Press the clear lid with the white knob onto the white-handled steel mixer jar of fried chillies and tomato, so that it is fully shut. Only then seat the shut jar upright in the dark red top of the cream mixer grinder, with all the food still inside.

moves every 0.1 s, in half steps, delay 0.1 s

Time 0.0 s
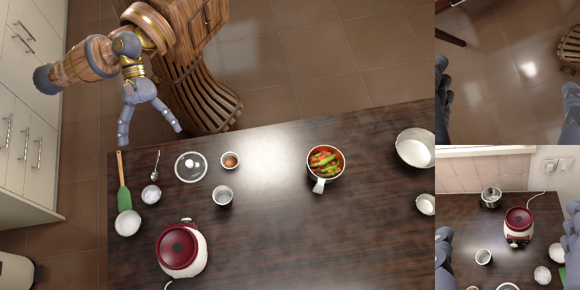C565 R429710353519550415402500478126t500425645i523574647m500574647r477574647e342720409 L567748540503590457405516528126t500576645i523426647m500426647r477426647e527730635

hold
Ri500503499r500503499
Ri500511495r500511495
Ri500517491r500517491
Ri500521487r500521487
Ri500517489r500517489
Ri500511492r500511492
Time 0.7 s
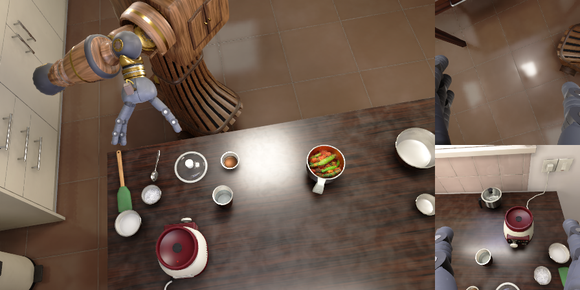C565 R429710353519550415402500478126t500425645i523592637m500574647r477592637e342720409 L567748540503590457405516528126t500576645i523426647m500426647r477426647e527730635

Ri500507494r500507494
hold
hold
R500496500e500496500 L500496500e500496500
R500488500e500488500 L500488500e500488500
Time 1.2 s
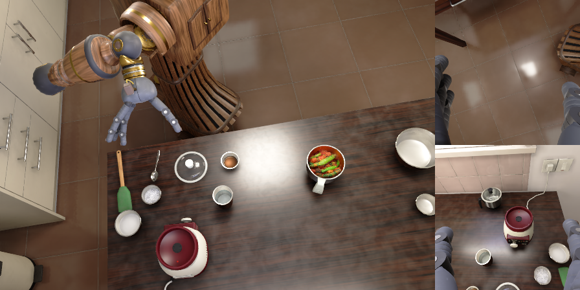C565 R429710353519550415402500478126t500424645i523602629m500574647r477602629e342720409 L567748540503590457405516528126t500576645i523426647m500426647r477426647e527730635

R498476501e500478500 L500476500e500478500
R498466501e500468500 L500466500e500466500
R500456500e497446509 L500456500e491440501
R500448500e492426524 L500446500e479416502
R498452501e496440515 L498450501e488432501
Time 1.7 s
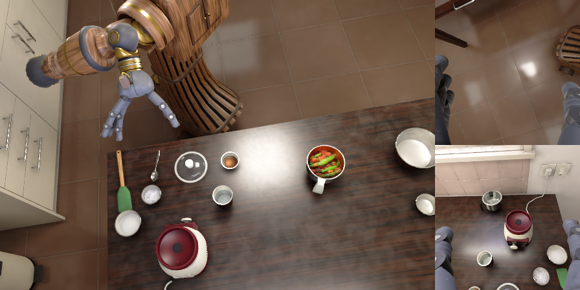C565 R429701353519550415402500479126t500424645i523602629m500574647r477602629e342711410 L568739540503590457405516528126t500576645i523426647m500426647r477426647e526720635

R499458503e499458503 L498460501e500458500
R503460501e500462500 L502462499e502464499
R502460499e500460500 L502460499e500458500
R500462500e502466496 L500462500e502464499
R498460501e501462497 L498460501e502464499
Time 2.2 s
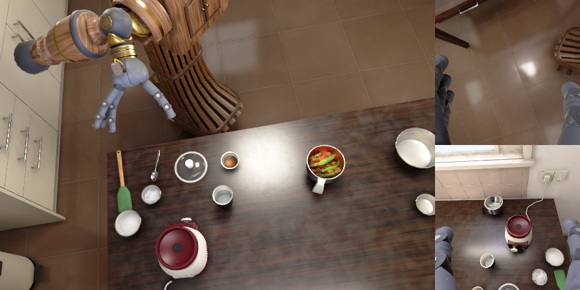C565 R429689353519550415402500478126t500424645i523602629m500574647r477602629e341697412 L568728540502590457405516528126t500576645i523426647m500426647r477426647e524705635

R500458500e500458500 L498458501e500458500
R500458500e500458500 L500458500e498456501
R500460500e501462497 L500460500e500460500
R500460500e501464497 L500460500e503464501
R500460500e501462497 L500460500e502462499
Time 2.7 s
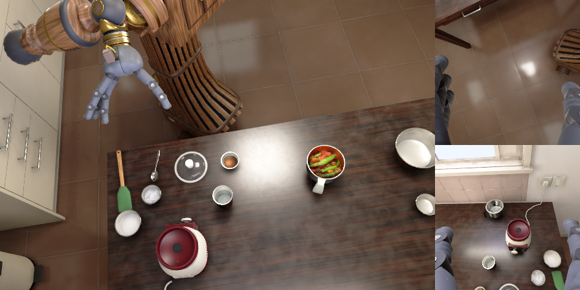C565 R429678353519550415402500478126t500424645i523602629m500574647r477602629e341686412 L567716540502590457405516528126t500576645i523426647m500426647r477426647e524694635

R500460500e501462497 L500460500e502462499
R498458501e500458500 L500458500e500458500
R498458501e500460500 L500458500e500460500
R500464500e503474491 L498464501e507476500
R500474500e508498473 L500474500e522510497
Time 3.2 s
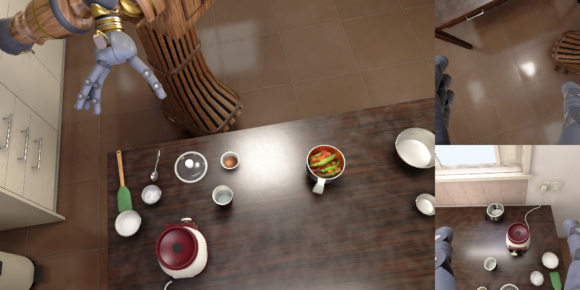C565 R429666353519550415402500479126t500424645i523602629m500574647r477602629e341675412 L567705540503590457405516528126t500576645i523426647m500426647r477426647e525683635

R502486499e507504481 L502486499e518514498
hold
L498500501
R497498502
hold
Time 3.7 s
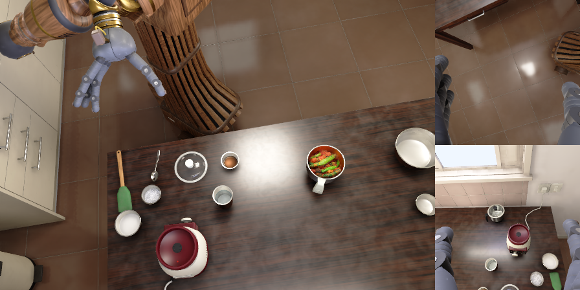C565 R429664353519550415402500478126t500424645i523602629m500574647r477602629e342674409 L568703540503590457405516528126t500576645i523426647m500426647r477426647e528684634

hold
R499504498t500508500m500492500
R500510500t500512500m500488500
Rt500511500m500489500
R499502498t500509499m500490499
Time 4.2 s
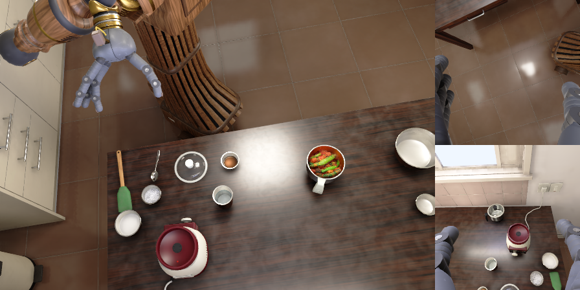C565 R429665353519550415402500478114t500433646i523602629m500564647r477602629e344678406 L568703540503590457405516528126t500576645i523426647m500426647r477426647e528684635

Rt500507499m500489499
Rt500507500m500489500
R492496506t500506500m500490500 L493498504
R497498502t500507500m500494500 L495498503
R506500498t500508500m500496500 L503500501
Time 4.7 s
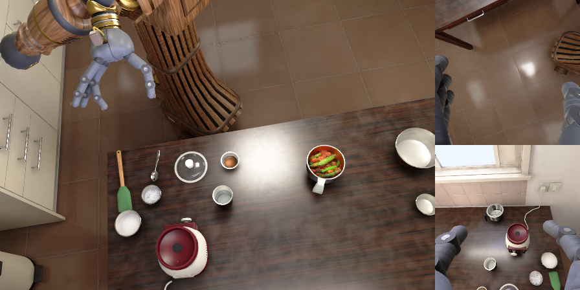C565 R428665353519550415402501478089t500443645i523602629m500549647r477602629e344681404 L567703540502590456406516529126t500576645i523426647m500426647r477426647e529685634

R508504497t500509500
R507506500503500501500t500503501i500499501m500489500r500499501
R504510502506500498500t500498500i500501500m500499500r500501500
R502516503509498499500t500502499
R504526499511498498500t500504499 L498498497
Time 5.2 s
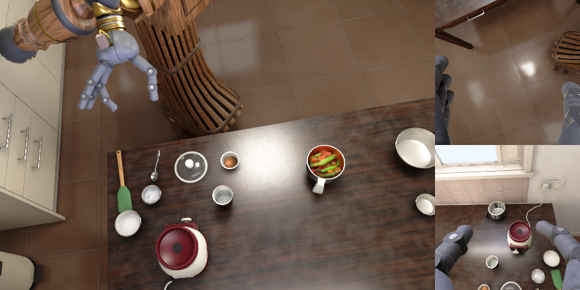C565 R431667353519552417402501478077t500448646i523603629m500542647r477603629e343677406 L567703541503590457405516528126t500576645i523426647m500426647r477426647e528685635

R512534497513498498500
R521540498516498499500t500502500 L503500498
R521542503519498499500
R520546508522498497500
R518552509525498498500
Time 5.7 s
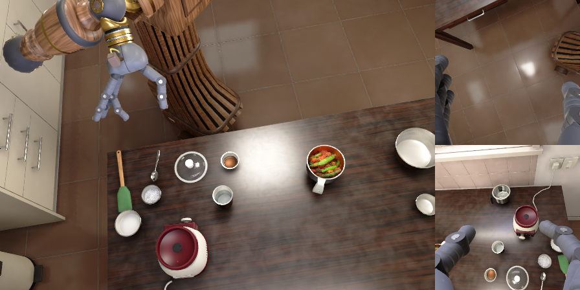C565 R435678353522564426403506477076t500452645i523603629m500545647r477603629e346681402 L568703540502590457405516528126t500576645i523426647m500426647r477426647e527683635

R522560507527496496500
R524566508529498497500 L499500496
R526572514532500498500
R522572521535500498500
R522572529538500496500
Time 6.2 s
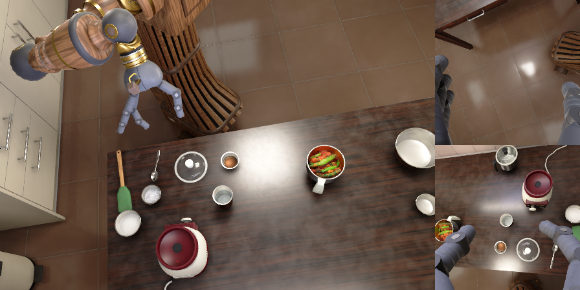C565 R441695356524579444403514478076t500452645i523603629m500545647r477603629e350685399 L567703540502590457405516528126t500576645i523426647m500426647r477426647e527683635

R521576531539502497500e510512490
R521582531543502500500e507504496
R519582538546504500500e509518492
R518580544548506499500e514530488
R515578550549508501500e510534490
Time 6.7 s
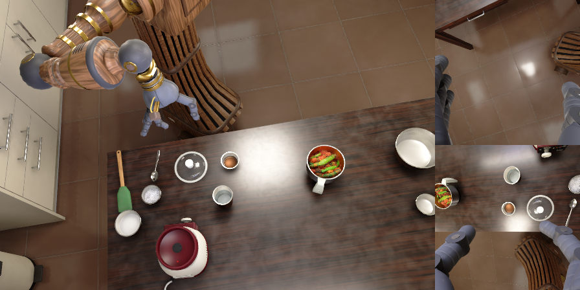C565 R448719367525595483403524489076t500452645i523603629m500545647r477603629e353691395 L567703540503590456405516528126t500576645i523426647m500426647r477426647e528684634

R511576555552510501500e510536490 Le498496501
R509572557554512502500e510538493
R506568559555514503500e507540496
R505564564557514505500e506542498
R503560565559516506500
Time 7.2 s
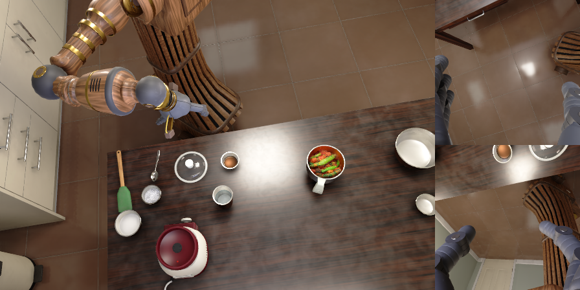C565 R451740384524593529403521513076t500452645i523603629m500545647r477603629e356702393 L567703540503590457405516528126t500576645i523426647m500426647r477426647e528684634

R500552565561520507500
R498546564563522511500
R497540560564522512500
R497536555564522512500
R493532551565524514500
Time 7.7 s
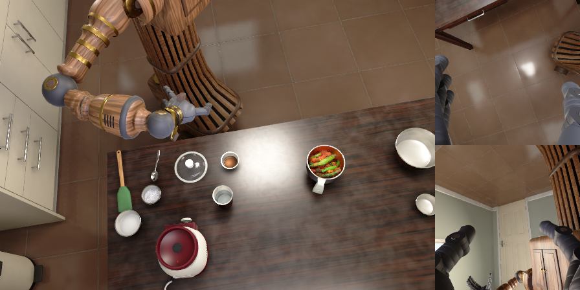C565 R451753402528563572408497538076t500452645i523603629m500545647r477603629e356714394 L567703540502590456405516528126t500576645i523426647m500426647r477426647e528685634

R491526544567526517500 L500500500
R491522537567526520500
R490520531568526519500
R489516522568526514500
R489500512563524501500
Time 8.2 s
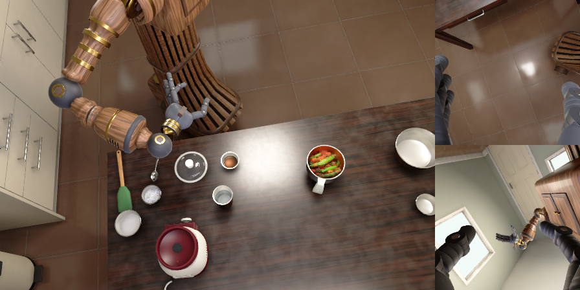C565 R449758413540519589421458545076t500452645i523603629m500545647r477603629e352728400 L567703540503590457405516528126t500576645i523426647m500426647r477426647e528684634

R496478501556524483500
R512468489554532480500
R533472473561542490500
R547484456573546504500
R552502448574540520500
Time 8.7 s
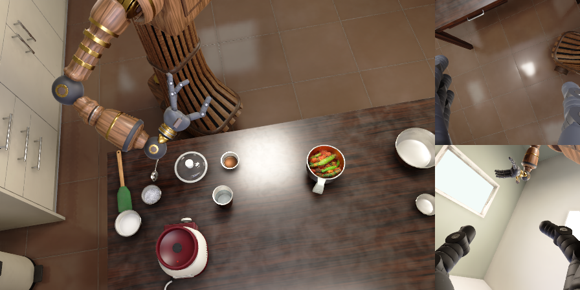C565 R453752409567462564431437535076t500452645i523603629m500546647r477603629e347738411 L567703540503590457405516528126t500576645i523426647m500426647r477426647e528684634

R553520454564526534500 L498498501
R555534463552516542500
R554540469546512543500
R547544470545512542500
R540544470549514540500
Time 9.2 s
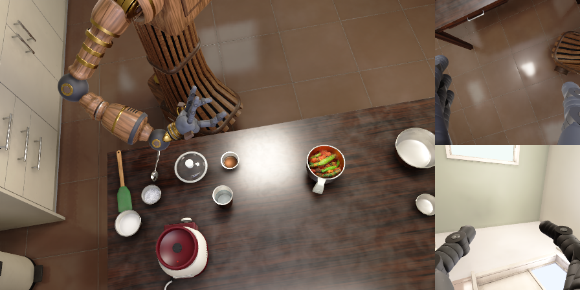C565 R468760397590465525463407502076t500452645i523603629m500546647r477603629e345747419 L567703540503590457405516528126t500576645i523426647m500426647r477426647e528684634

R534546468550516538500
R528548469548518535500
R522550468549520532500
R516550470549522530500
R509548470550524527500
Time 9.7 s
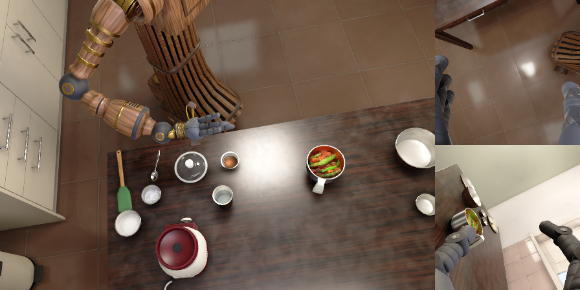C565 R476774387600491498491409460076t500452645i523603629m500546647r477603629e345749422 L567703540503590457405516528126t500576645i523426647m500426647r477426647e528684634

R503548472550526524500
R498548472549526522500
R495548475548528521500
R489546476544532519500
R483544478543534517500
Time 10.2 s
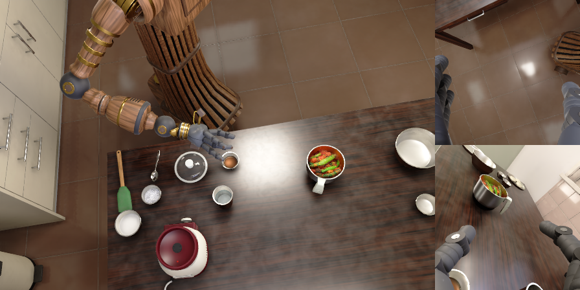C565 R476788379595519475493435424076t500452645i523603629m500546647r477603629e345751424 L567703540503590457405516528126t500576645i523426647m500426647r477426647e528684634

R479542483542534515500
R475540485539534512500
R472538487538534510500
R469536487536536510500
R467534491533536509500
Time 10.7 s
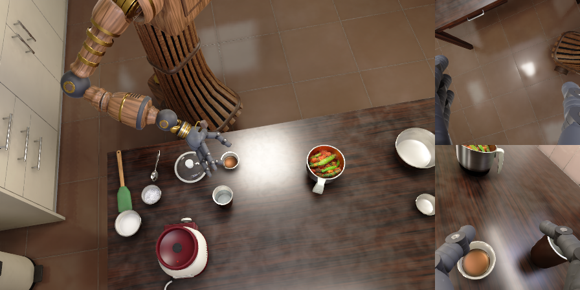C565 R470799375582540460474463411076t500452645i523603629m500546647r477603629e344752426 L567703540503590457405516528126t500576645i523426647m500426647r477426647e528684634

R465530495530536509500
R463528496527536508500
R463524496526536506500
R463522499525536505500
R464520500521534505500
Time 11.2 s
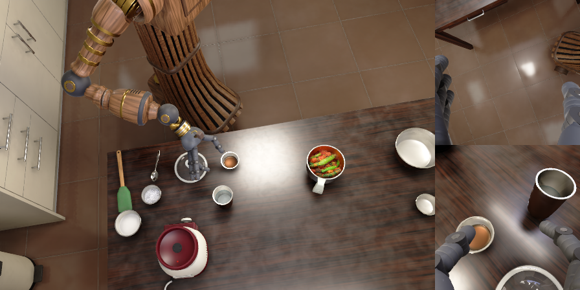C565 R458809373560561448443488419076t500452645i523603629m500546647r477603629e344753428 L567703540503590457405516528126t500576645i523426647m500426647r477426647e528684634

R465518502518534505500
R463514503518532505500
R465512505517530503500
R467512505514530503500
R467510505512528504500
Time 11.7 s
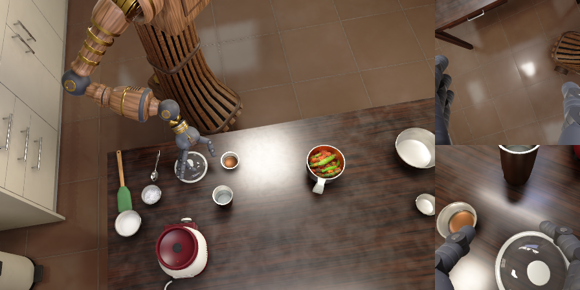C565 R449813373543571444422497437076t500452645i523603629m500546647r477603629e343754429 L567703540503590457405516528126t500576645i523426647m500426647r477426647e528684634

R468506507509526503500
R471506507509526503500
R473506506508524502500
R476504507507520503500
R477504506507518503500
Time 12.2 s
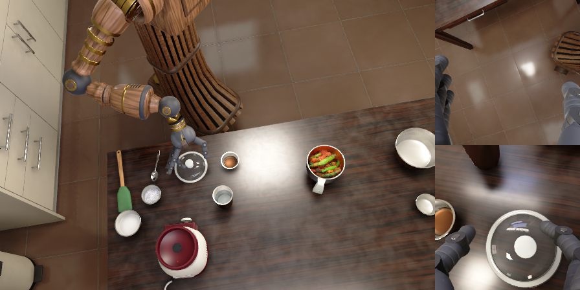C565 R440816375525578442408500460076t500452645i523603629m500546647r477603629e343755430 L567703540503590457405516528126t500576645i523426647m500426647r477426647e528684634

R480502506506518501500
R482502505504514502500
R486502505501512502500
R488500503501510502500
R489500502503508501500
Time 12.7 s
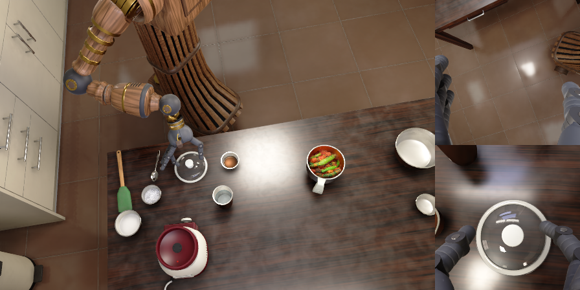C565 R435816377516580442403500474076t500452645i523603629m500546647r477603629e343756432 L567703540503590457405516528126t500576645i523426647m500426647r477426647e528684634

R494500502503506501500
R496500501
hold
hold
R499512503t500502500m500497500
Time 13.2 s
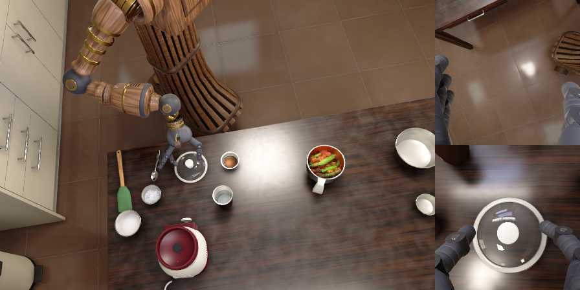C565 R433816377513581443403500477076t500452645i523603629m500546647r477603629e343755431 L567703540503590457405516528126t500576645i523426647m500426647r477426647e528684634

R498528504t500504500m500495500
R499536503m500495500
R501538502t500503500m500495500
R500532500t500504500m500495500
R500524500t500504500m500495500
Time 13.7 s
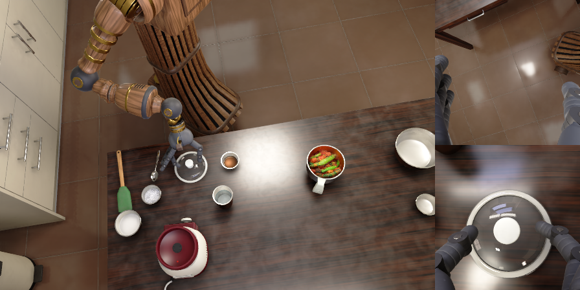C565 R433825378513581443403500477067t500456645i523603629m500540647r477603629e346762439 L567703540503590457405516528126t500576645i523426647m500426647r477426647e528684634

R498512501t500505500m500495500
Rt500505500m500495500 L500500500
Rt500505500m500495500
R500500500t500505500m500495500
Rt500505500m500495500
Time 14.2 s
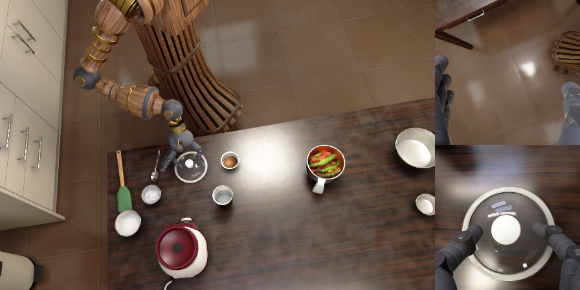C565 R433827378513581443403500477055t500461645i523603629m500534647r477603629e347764442 L567703540503590457405516528126t500576645i523426647m500426647r477426647e528684634

Rt500505500m500495500
Rt500505500m500495500
Rt500505500m500495500
Rt500505500m500495500
Rt500505500m500495500
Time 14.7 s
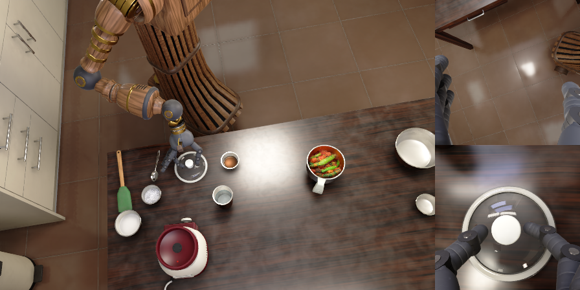C565 R433827378513581443403500477040t500468645i523603629m500526647r477603629e347764442 L567703540503590457405516528126t500576645i523426647m500426647r477426647e528684634

Rt500505500m500495500
Rt500505500m500495500
Rt500505500m500495500
Rt500505500m500495500
Rt500505500m500495500
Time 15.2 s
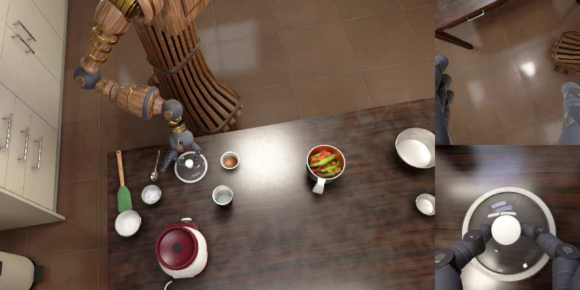C565 R433827378513581443403500477027t500475645i523603629m500519647r477603629e347764442 L567703540503590457405516528126t500576645i523426647m500426647r477426647e528684634

Rt500505500m500498500
Rt500505500m500501500
Rt500506498i500499501m500491497r500499501
Rt500516494i500497503m500474488r500497503
Rt500524488i500494506m500460476r500494506
R500496500t500527486i500493506m500459473r500493506
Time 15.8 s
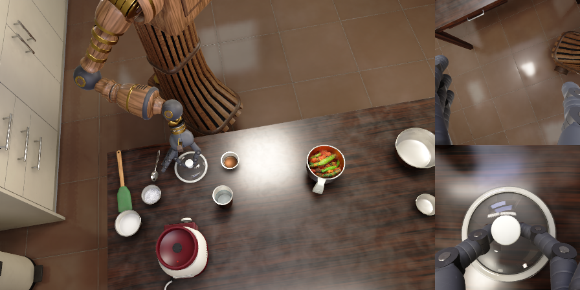C565 R433827378513581443403500477018t500480645i523601630m500515646r477601630e347764442 L567703540503590457405516528126t500576645i523426647m500426647r477426647e528684634

R504478499500498500500t500527486i500493505m500459474r500493505
R512456499500496500500i500494505r500494505
R519440499500494500500i500493505r500493505
R526432499500492500500i500493504r500493504
R537424497500492500500
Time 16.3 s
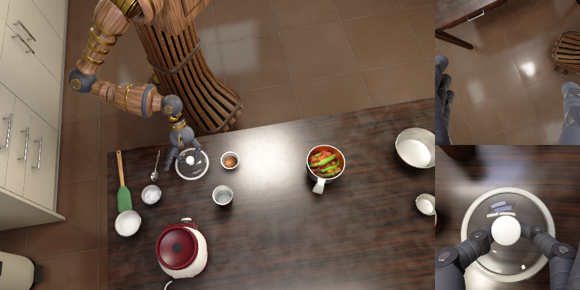C565 R435819378515581443403500474017t500481644i523592638m500515646r477592638e345760435 L567703540503590457405516528126t500576645i523426647m500426647r477426647e528684634

R547418497500490500500t500526487i500495503r500495503
R560420496500488500500i500493504r500493504
R572426495500488500500
R582438493500488500500
R592452493500488500500
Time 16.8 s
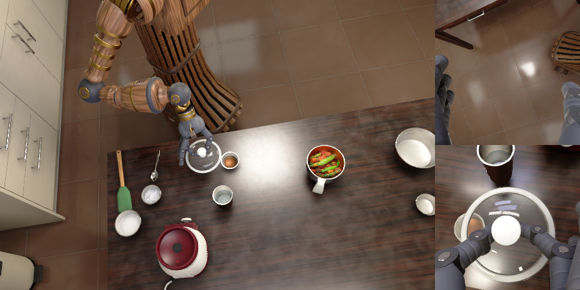C565 R452796376521581445407500464017t500481644i523582644m500515646r477582644e355762426 L567703540503590457405516528126t500576645i523426647m500426647r477426647e528684634

R596466493499488498500
R598478494499490498500
R599488493500490500500
R602494494498490501500
R602498494498490501500
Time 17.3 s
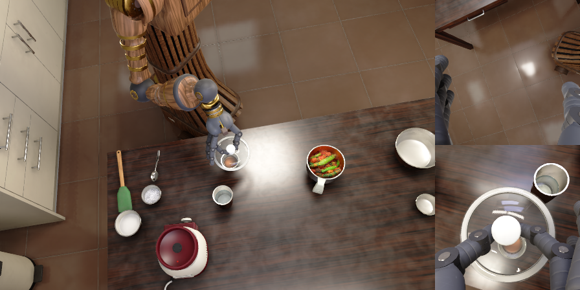C565 R480789374527581448411500454017t500481644i523581644m500515646r477581644e394784438 L567703540503590457405516528126t500576645i523426647m500426647r477426647e528684634

R602498494499490498500
R604498493499490498500
R602500494499490498500
R602500494499490498500
R602502494500490500500
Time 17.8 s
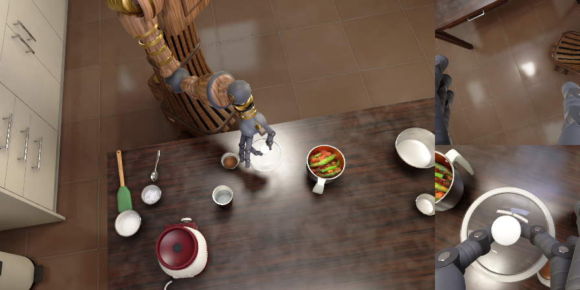C565 R509789373532581451416500446017t500481644i523581644m500515646r477581644e427784446 L567703540503590457405516528126t500576645i523426647m500426647r477426647e528684634

R604502493500490500500
R604502493499490498500
R599504493499490498500
R596506493501490497500
R589504493501492497500
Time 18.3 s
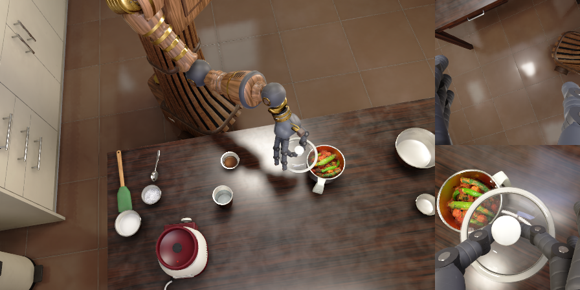C565 R538790371536581454422499438017t500481644i523581644m500515646r477581644e449774445 L567703540503590457405516528126t500576645i523426647m500426647r477426647e528685634

R578504493500492500500
R566504494500494500500
R554504495501496497500
R540504495501496497500
R528502495499496498500
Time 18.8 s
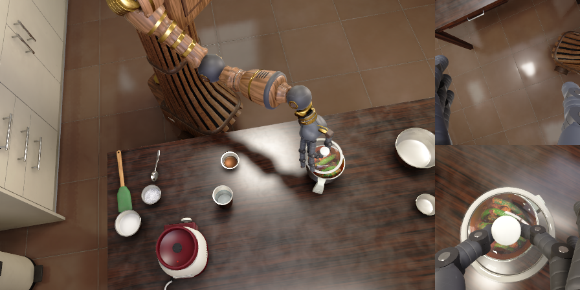C565 R558792370539581457426500433017t500481644i523581644m500515646r477581644e463761441 L568703540503590457405516528126t500576645i523426647m500426647r477426647e528684634

R515500497
hold
hold
hold
hold
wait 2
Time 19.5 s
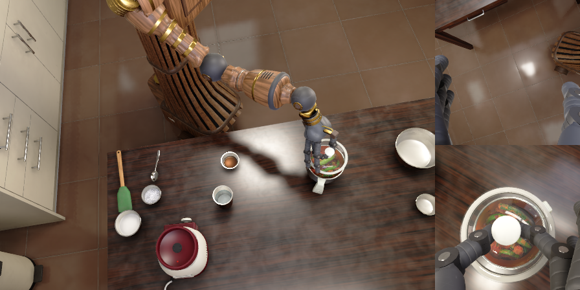C565 R560792369540581457427500432017t500481644i523581644m500515646r477581644e465758439 L567703540503590457405516528126t500576645i523426647m500426647r477426647e528684634

hold
R499500498
R499504498
R500508500
R500510500
R500510500
R499510498
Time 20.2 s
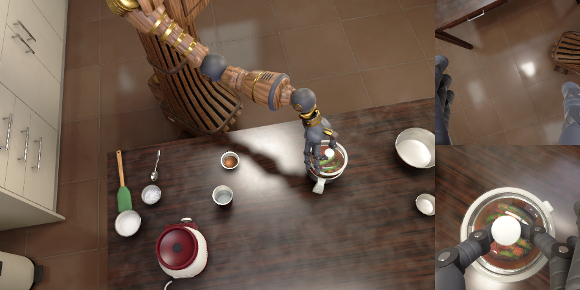C565 R561794369540581457427500432017t500481644i523581644m500515646r477581644e465759439 L567703540503590457405516528126t500576645i523426647m500426647r477426647e528684634

R499510498498500501500
R500510500
R501510502
R500510500
R500510500
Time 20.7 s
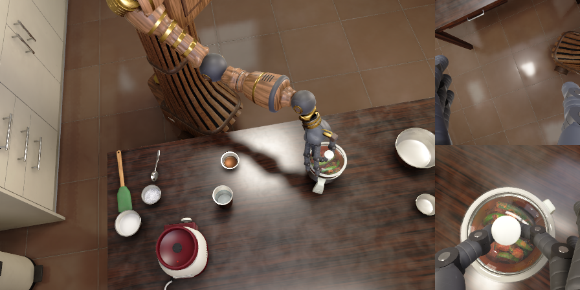C565 R561797369540581456427499432017t500481644i523581644m500515646r477581644e465759439 L567703540503590457405516528126t500576645i523426647m500426647r477426647e528684634

R500510500
R498510501
R497510499
R499510498
R500510500
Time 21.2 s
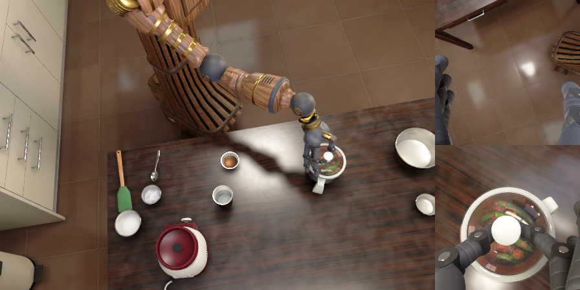C565 R561801369540581456427499432017t500481644i523581644m500515646r477581644e464759439 L567703540503590457405516528126t500576645i523426647m500426647r477426647e528684634

R498510501
R498510501
R500510500
R498510501
R498514501
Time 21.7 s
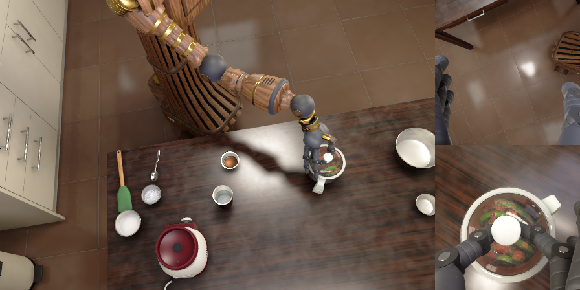C565 R561803369540580456427499432017t500481644i523581644m500515646r477581644e464759439 L567703540503590456405516528126t500576645i523426647m500426647r477426647e528684634

R498520501
R498524501
R498528501
R497534502
R497538502
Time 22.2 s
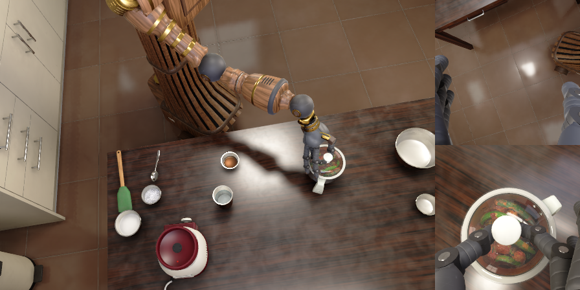C565 R561803369541579455427500432017t500482644i523581644m500516646r477581644e464759439 L567702541503590456405517528126t500576645i523426647m500426647r477426647e528685634

R497544502
R497548502
R497552502
R496556501
R496560501
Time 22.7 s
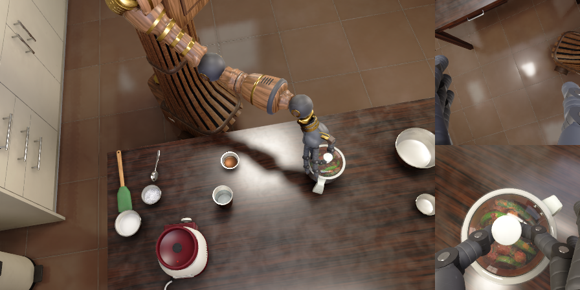C565 R561803369542578455427500432017t500482643i523581644m500516646r477581644e464759439 L566702541503590456406517528126t500576645i523426647m500426647r477426647e528685634

R497566502
R495570503
R507510493501500502500
hold
R506510494
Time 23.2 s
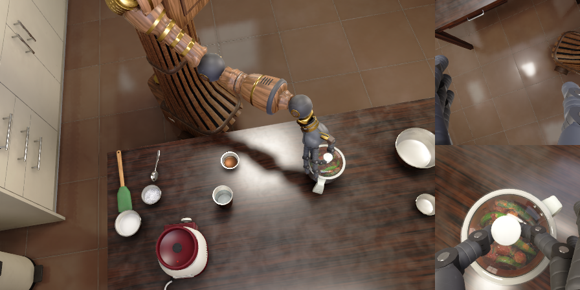C565 R561803368543578455427500432017t500481643i523581644m500515646r477581644e464760439 L567703541503590456405517528126t500576645i523426647m500426647r477426647e528685634

hold
hold
hold
Rt500525489i500499500m500462478r500499500
Rt500513496i500502499m500475490r500502499 L504502495
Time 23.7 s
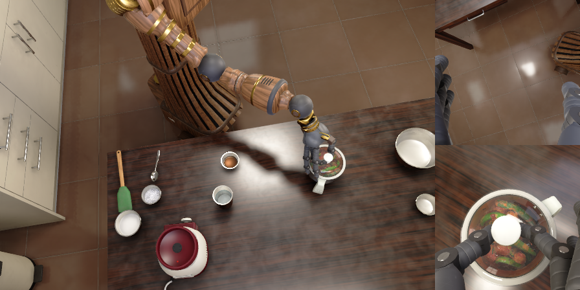C565 R561803368542578454427500432017t500481643i523581644m500515646r477581644e464760439 L567702541503590456405517528126t500576645i523426647m500426647r477426647e528684635

R503512498t500483505i500510494m500510504r500510494
Rt500443499i500517488m500554501r500517488
Rt500422484i500514490m500577489r500514490
Rt500436483i500513490m500578480r500513490
Rt500462482i500509493r500509493
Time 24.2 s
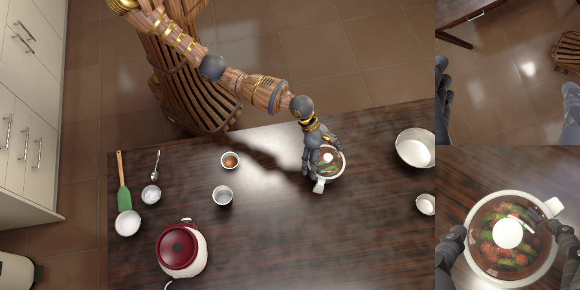C565 R562805368542579455427500432125t500428644i523595634m500570647r477595634e464760439 L567703540503590456405516528126t500576645i523426647m500426647r477426647e528684634

Rt500479485m500520486
Rm500507494
hold
Rt500493494
hold
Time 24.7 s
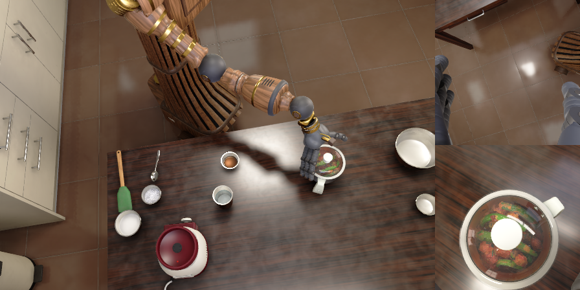C565 R562804368542578455427500432126t500401628i523602629m500601630r477602629e464759439 L567703540503590456405516528126t500576645i523426647m500426647r477426647e528684634

R497504502498500497500t500504504i500493504m500493504r500493504
R486514515490500490500t500512510i500487508m500487508r500487508
R478526525482498483500t500512510i500487508r500487508
R475534524478494479500t500504503i500499501m500498501r500499501
R481538518476492475500t500501500i500498501m500499501r500498501
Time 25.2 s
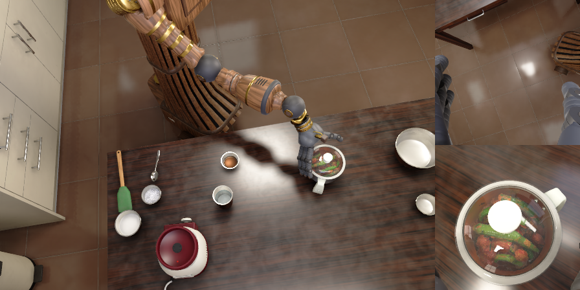C565 R559809371549570449428500431126t500407634i523590636m500590636r477590636e459767445 L567703540502590457405516528126t500576645i523426647m500426647r477426647e528684634

R490542507475496474500t500503502i500497502m500498501r500497502
R497542499476500475500t500512507i500491505m500492504r500491505
R504538495479504480500t500521511i500487506m500488506r500487506
R508532494482504483500t500500501i500501500m500500501r500501500
R510522493485504486500t500499500i500500501m500501500r500500501
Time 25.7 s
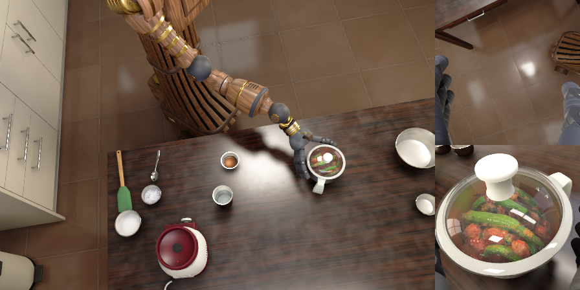C565 R558819371562546436428500430126t500419640i523582641m500582640r477582641e449776452 L567703540503590457405516528126t500576645i523426647m500426647r477426647e528684634

R507520493490504490500t500491495i500506497m500505497r500506497
R507510496494502494500m500503498
hold
hold
hold
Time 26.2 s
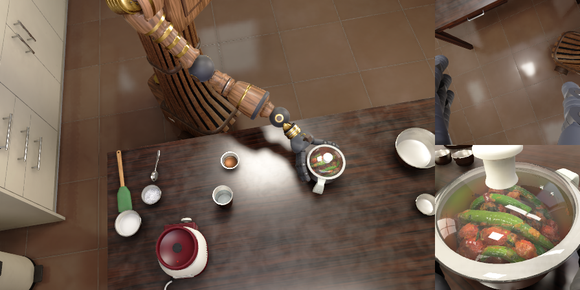C565 R560822370564537432427500431126t500411636i523588638m500588638r477588638e452774450 L567703540503590457405516528126t500576645i523426647m500426647r477426647e528685634

Rt500500501i500497503m500498502r500497503
Rt500509506i500488507m500489507r500488507
Rt500510507i500487508m500488508r500487508
Rt500512507i500487506m500488507r500487506
Rt500511505i500489503m500488504r500489503
Rt500510504i500501500m500488502r500490502
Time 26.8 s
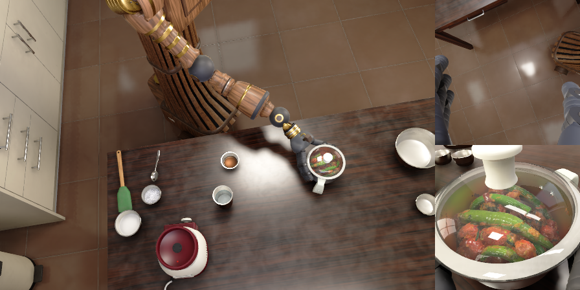C565 R559822370564537432427500431126t500420643i523575645m500576646r477574646e452774450 L567703540503590457405516528126t500576645i523426647m500426647r477426647e528685634

Rt500508502i500504499m500488501r500487501
Rt500504500m500501500r500489500 L500500500
Rt500503501i500489503m500494502r500497501
Rt500516505i500481505m500487504r500492503
Rt500528507i500477505m500480504r500485504
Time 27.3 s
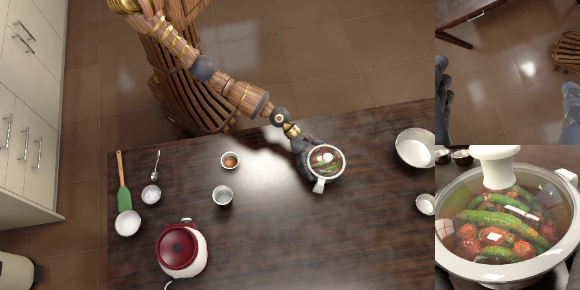C565 R559822370564537432427500431125t500426644i523572646m500569647r477566646e452774450 L567703540503590457405516528126t500576645i523426647m500426647r477426647e528684634

Rt500528507i500484504r500484504
Rt500534507i500481502m500477502r500480502
hold
hold
R486488493500504500500t500533507r500481502
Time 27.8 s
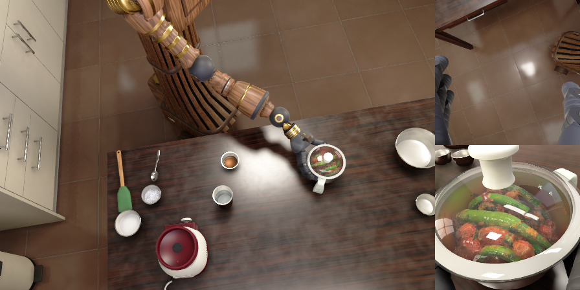C565 R559822370564537433427500431123t500427645i523568646m500567646r477564647e452774450 L567703540503590457405516528126t500576645i523426647m500426647r477426647e528684634

R470476484500506500500
R460462476497508499500
R454450471497508499500
R443440469499510498500
R436436466499514498500
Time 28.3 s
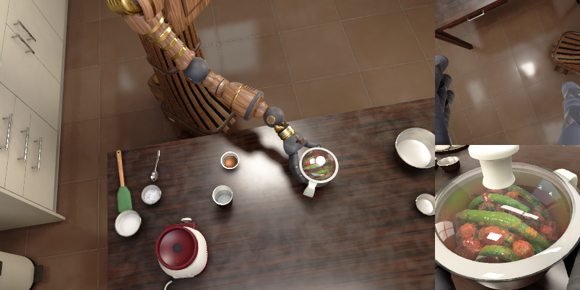C565 R550815364559538429423500436123t500427645i523568646m500567646r477564647e445778452 L568703540502590457405516528126t500576645i523426647m500426647r477426647e528684634

R430434461497514499500
R425432457497514499500
R422430456499516498500
R422430456499516498500
R423428453497516499500
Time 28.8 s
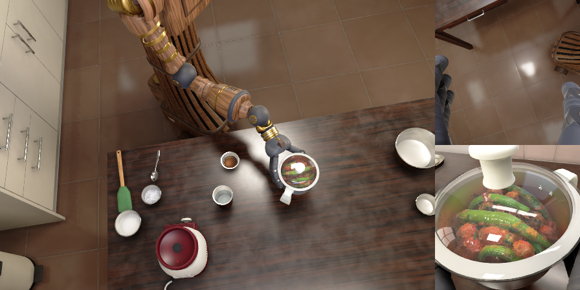C565 R530799353549538422415500447123t500427645i523568646m500568646r477565647e433783450 L568703540502590457405516528126t500576645i523426647m500426647r477426647e528684634

R421430455497516499500
R421432455497516499500
R419438456499516498500
R417442452499516498500
R414448452498516501500
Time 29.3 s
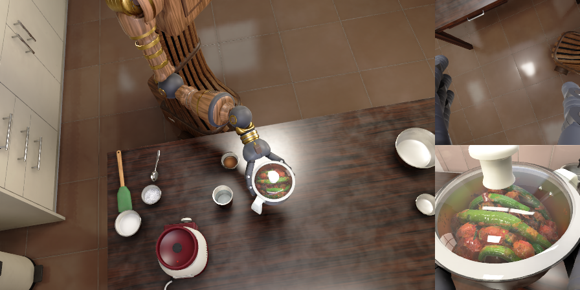C565 R510784341538538416409501459123t500427645i523568646m500568646r477565647e421783440 L568703540502590457405516528126t500576645i523426647m500426647r477426647e528684634

R413452450498516501500
R412460449497516499500
R409468448497516499500
R408474449500518500500t500532507m500476503
R408480449500518500500
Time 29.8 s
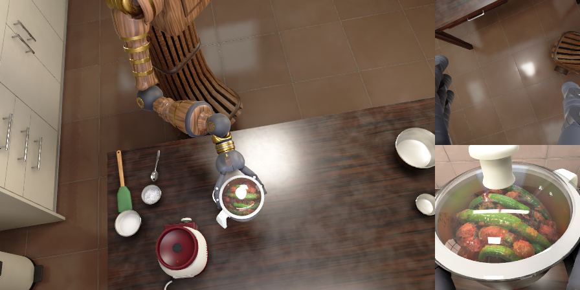C565 R483773325524538411403500474123t500427645i523568646m500568646r477565647e403778425 L568703540502590457405516528126t500576645i523426647m500426647r477426647e528684634

R408486449498516501500
R406492447498514501500
R406494447497512499500
R408498449498514501500
R411500451498514501500
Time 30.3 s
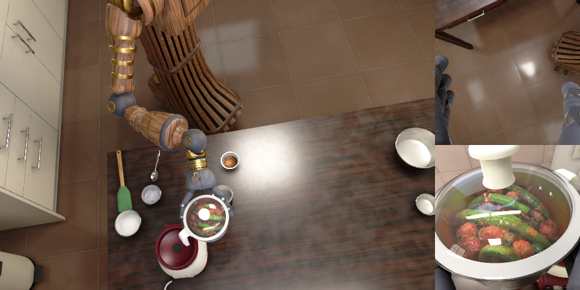C565 R457771309512538408401500488123t500427645i523568646m500567646r477565647e382766412 L567703540502590457405516528126t500576645i523426647m500426647r477426647e528684634

R420500457498514501500
R431500462500512500500
R443500469500512500500
R452502475498510501500
R462502483498508501500t500531506m500475503
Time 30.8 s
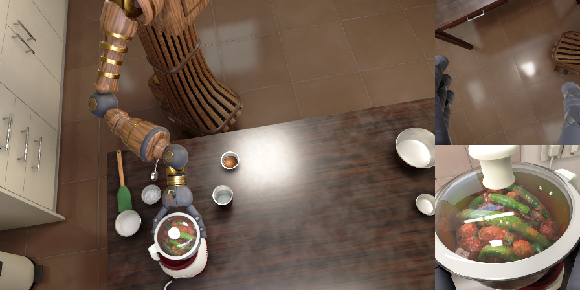C565 R437773298501538407400500499123t500427645i523568646m500567646r477565647e371755406 L567703540503590457405516528126t500576645i523426647m500426647r477426647e528684634

R472500487498506501500
R487496495498504501500
R496494501
hold
hold
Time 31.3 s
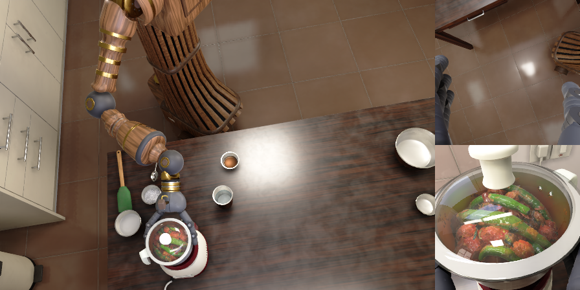C565 R432774295497538407400500503123t500427645i523568646m500567646r477565647e369753405 L567703540503590457405516528126t500576645i523426647m500426647r477426647e528684634

hold
hold
R501492504
R502492506
hold
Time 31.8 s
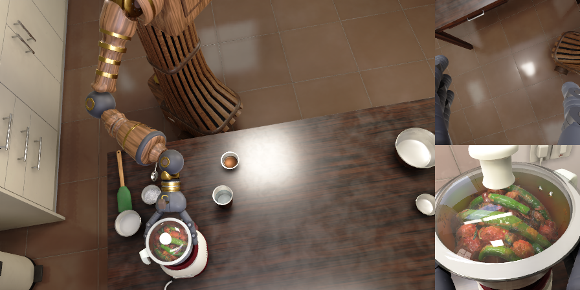C565 R432774295497538407400500503123t500427645i523568646m500567646r477564647e369753405 L567703540503590457405516528126t500576645i523426647m500426647r477426647e528684634

hold
hold
R498496504499500498500
R498500504
R498502504499500498500
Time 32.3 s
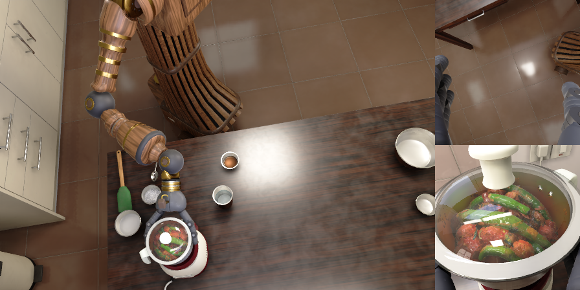C565 R432774295497538407400501503123t500427645i523568646m500567646r477564647e369753405 L567703540503590457405516528126t500576645i523426647m500426647r477426647e528684634

R498504504t500530506m500474503r500480502
R498506504499500498500
R498506504498500497500
R498504504
R498504504
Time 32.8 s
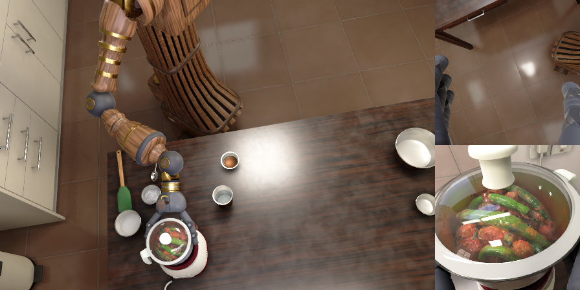C565 R432777295498537407400503503123t500427645i523568646m500567646r477564647e369754406 L567703540503590457405516528126t500576645i523426647m500426647r477426647e528684634

R498506504
R501506504
R501506504
R499504503
R499504503
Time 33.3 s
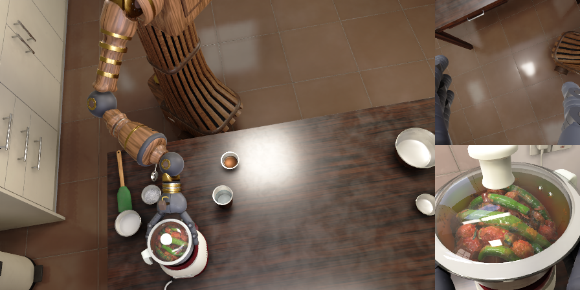C565 R432781295498537407400503503123t500427645i523568646m500567646r477564647e369756407 L567703540503590457405516528126t500576645i523426647m500426647r477426647e528684634

R499504503
R499504503
R501506504
R501506504
R501510504
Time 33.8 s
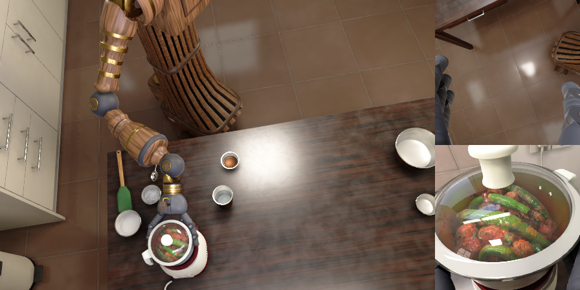C565 R432783295498537407400503503123t500427645i523568646m500567646r477564646e370757408 L567703540503590457405516528126t500576645i523426647m500426647r477426647e528684634

R501496502t500529507i500483503
R501494504
hold
hold
hold
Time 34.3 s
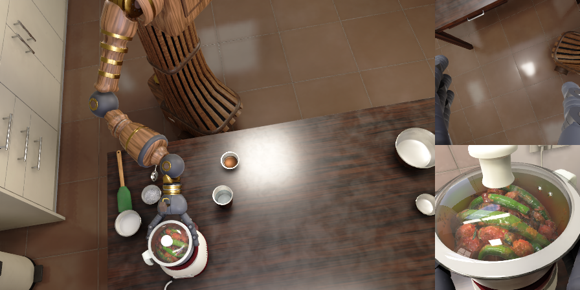C565 R432783295498537407400503503123t500427645i523568646m500567646r477564646e370757408 L567703540503590457405516528126t500576645i523426647m500426647r477426647e528685634

hold
hold
R502498503
R502500503
R503502505
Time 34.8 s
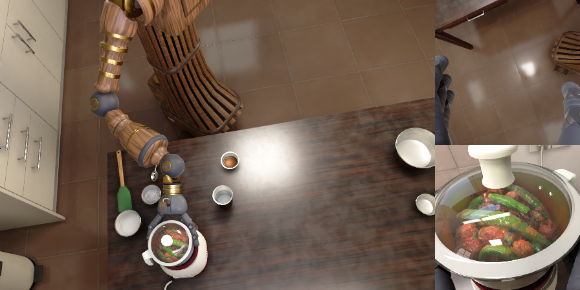C565 R432784295498537407400502503123t500427645i523568646m500567646r477564646e370757408 L567703540503590457405516528126t500576645i523426647m500426647r477426647e528684634

R503502505
hold
hold
hold
R499496503500500500500
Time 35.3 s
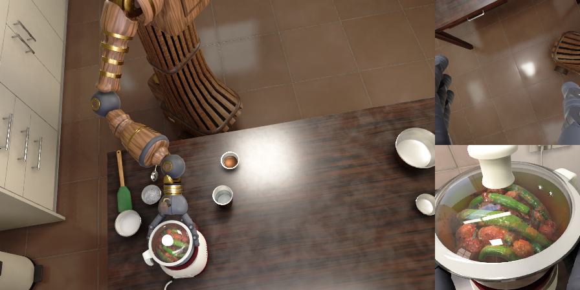C565 R432784295497536407400502504123t500427645i523568646m500567646r477564646e371758409 L567703540503590457405516528126t500576645i523426647m500426647r477426647e528684634

hold
hold
hold
R499494503500500500500
Rt500528507i500484503m500473504r500480503
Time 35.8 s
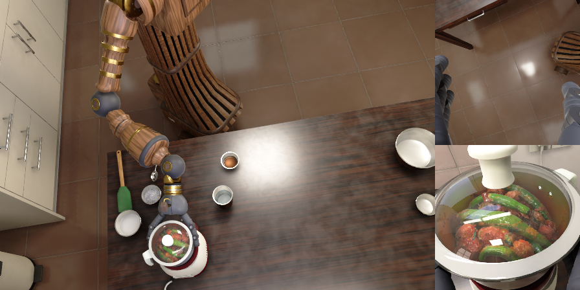C565 R432784295497537407400501504123t500427645i523568646m500567646r477564646e371758409 L567703540503590457405516528126t500576645i523426647m500426647r477426647e528685634

hold
hold
hold
hold
hold
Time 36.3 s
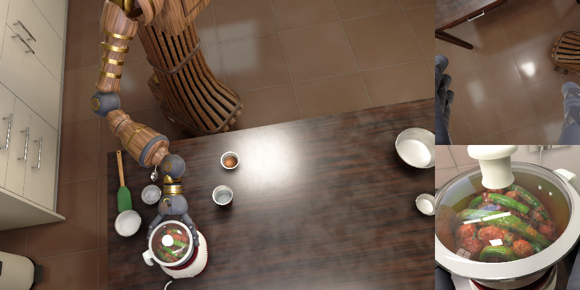C565 R432784295497537407400501504123t500426645i523568646m500567647r477564647e371758409 L567703540503590457405516528126t500576645i523426647m500426647r477426647e528684634

hold
R499498503t500523506i500487502m500479503r500484502
Rt500508503i500495501m500492502r500494501
Rt500499500i500501500m500501500r500501500
Rt500498500i500502500m500502500r500502500
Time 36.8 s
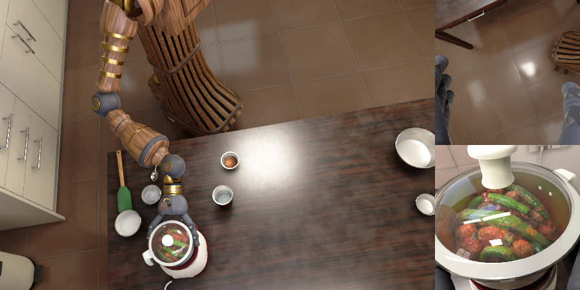C565 R432784295497537407400501504124t500426645i523568646m500567647r477564647e371758409 L567703540503590457405516528126t500576645i523426647m500426647r477426647e528684634

Rt500498499i500503500m500503500r500503500
Rt500498499i500503500m500503500r500503500
R498498501t500490494i500512496m500512496r500515496
Rt500486491i500513495m500513494r500516494
Rt500491495i500510496
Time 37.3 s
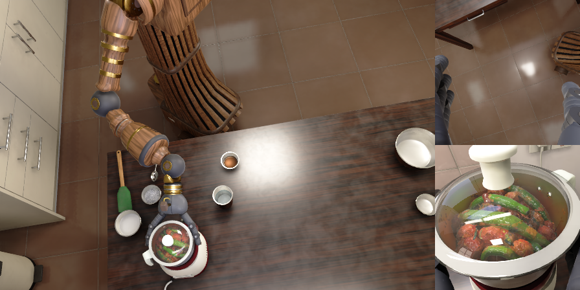C565 R432784295497536407400501504126t500419641i523578644m500576645r477575645e371758409 L567703540503590457405516528126t500576645i523426647m500426647r477426647e528684634

Rt500498499i500504498m500505497
Rr500502499
hold
hold
hold
hold
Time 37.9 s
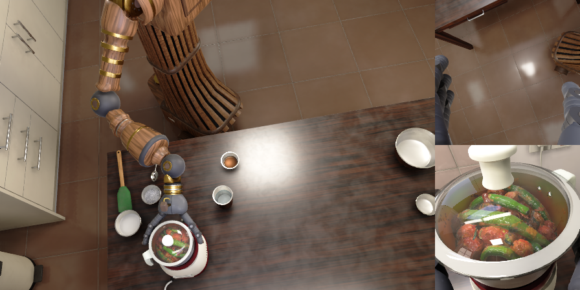C565 R432784295497537407400501504126t500414639i523584641m500583641r477584641e371758409 L567703540503590457405516528126t500576645i523426647m500426647r477426647e528684634

R501494516505502497500
R504488534511504495500
R504476548515508497500
R503464558519510499500
R504450563523510499500
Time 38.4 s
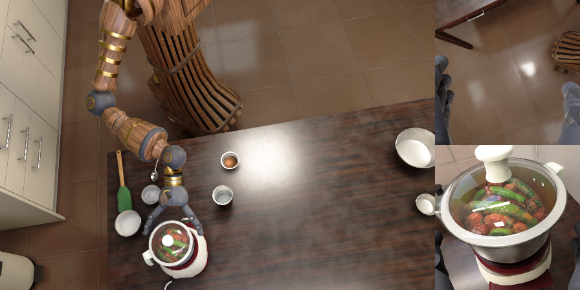C565 R432780304494545411400503508126t500414639i523584641m500583641r477584641e368756408 L567703540503590457405516528126t500576645i523426647m500426647r477426647e528684634

R504442563526512499500
R502438557524512500500
R501442552523510499500
R502452542519508499500
R501462530514506500500
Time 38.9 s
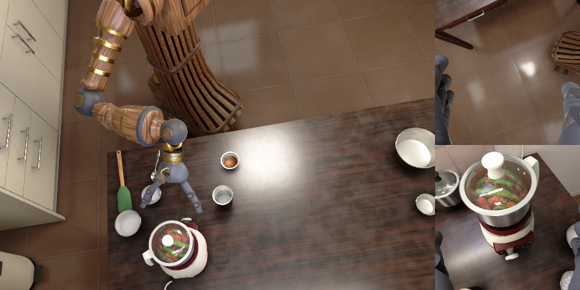C565 R433766320487563423402501518126t500414639i523584641m500583641r477584641e364743401 L567703540503590457405516528126t500576645i523426647m500426647r477426647e528684634

R500478517510504500500
R499492506
hold
hold
hold
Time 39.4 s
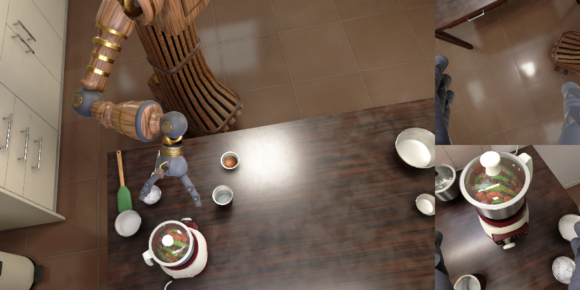C565 R433762323485567427402500520126t500414639i523584641m500583641r477584641e365741399 L567703540503590457405516528126t500576645i523426647m500426647r477426647e528684634

hold
R501500497
hold
R499500498
hold
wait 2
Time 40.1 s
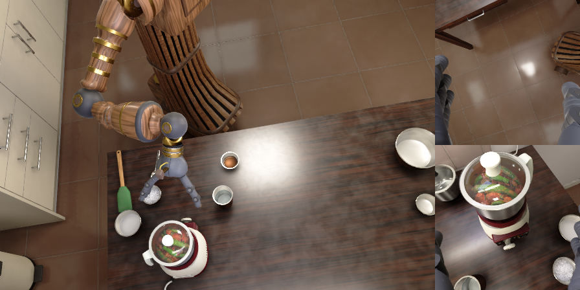C565 R433762322485567427402500520126t500414639i523584641m500583641r477584641e365741399 L567703540503590457405516528126t500576645i523426647m500426647r477426647e528684634

hold
R500500500
hold
hold
hold
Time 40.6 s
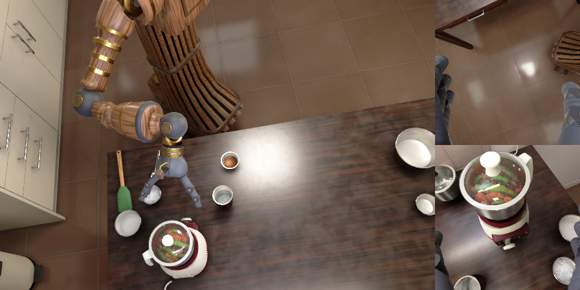C565 R433762322485567427402500520126t500414639i523584641m500583641r477584641e365741399 L567703540503590457405516528126t500576645i523426647m500426647r477426647e528684634

hold
hold
hold
hold
hold
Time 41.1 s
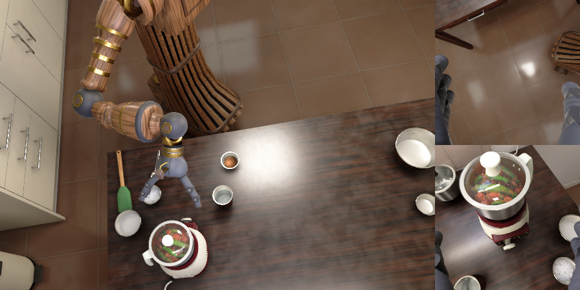C565 R433762322485567427402500520126t500414639i523584641m500583641r477584641e365741399 L567703540503590457405516528126t500576645i523426647m500426647r477426647e528684634

done
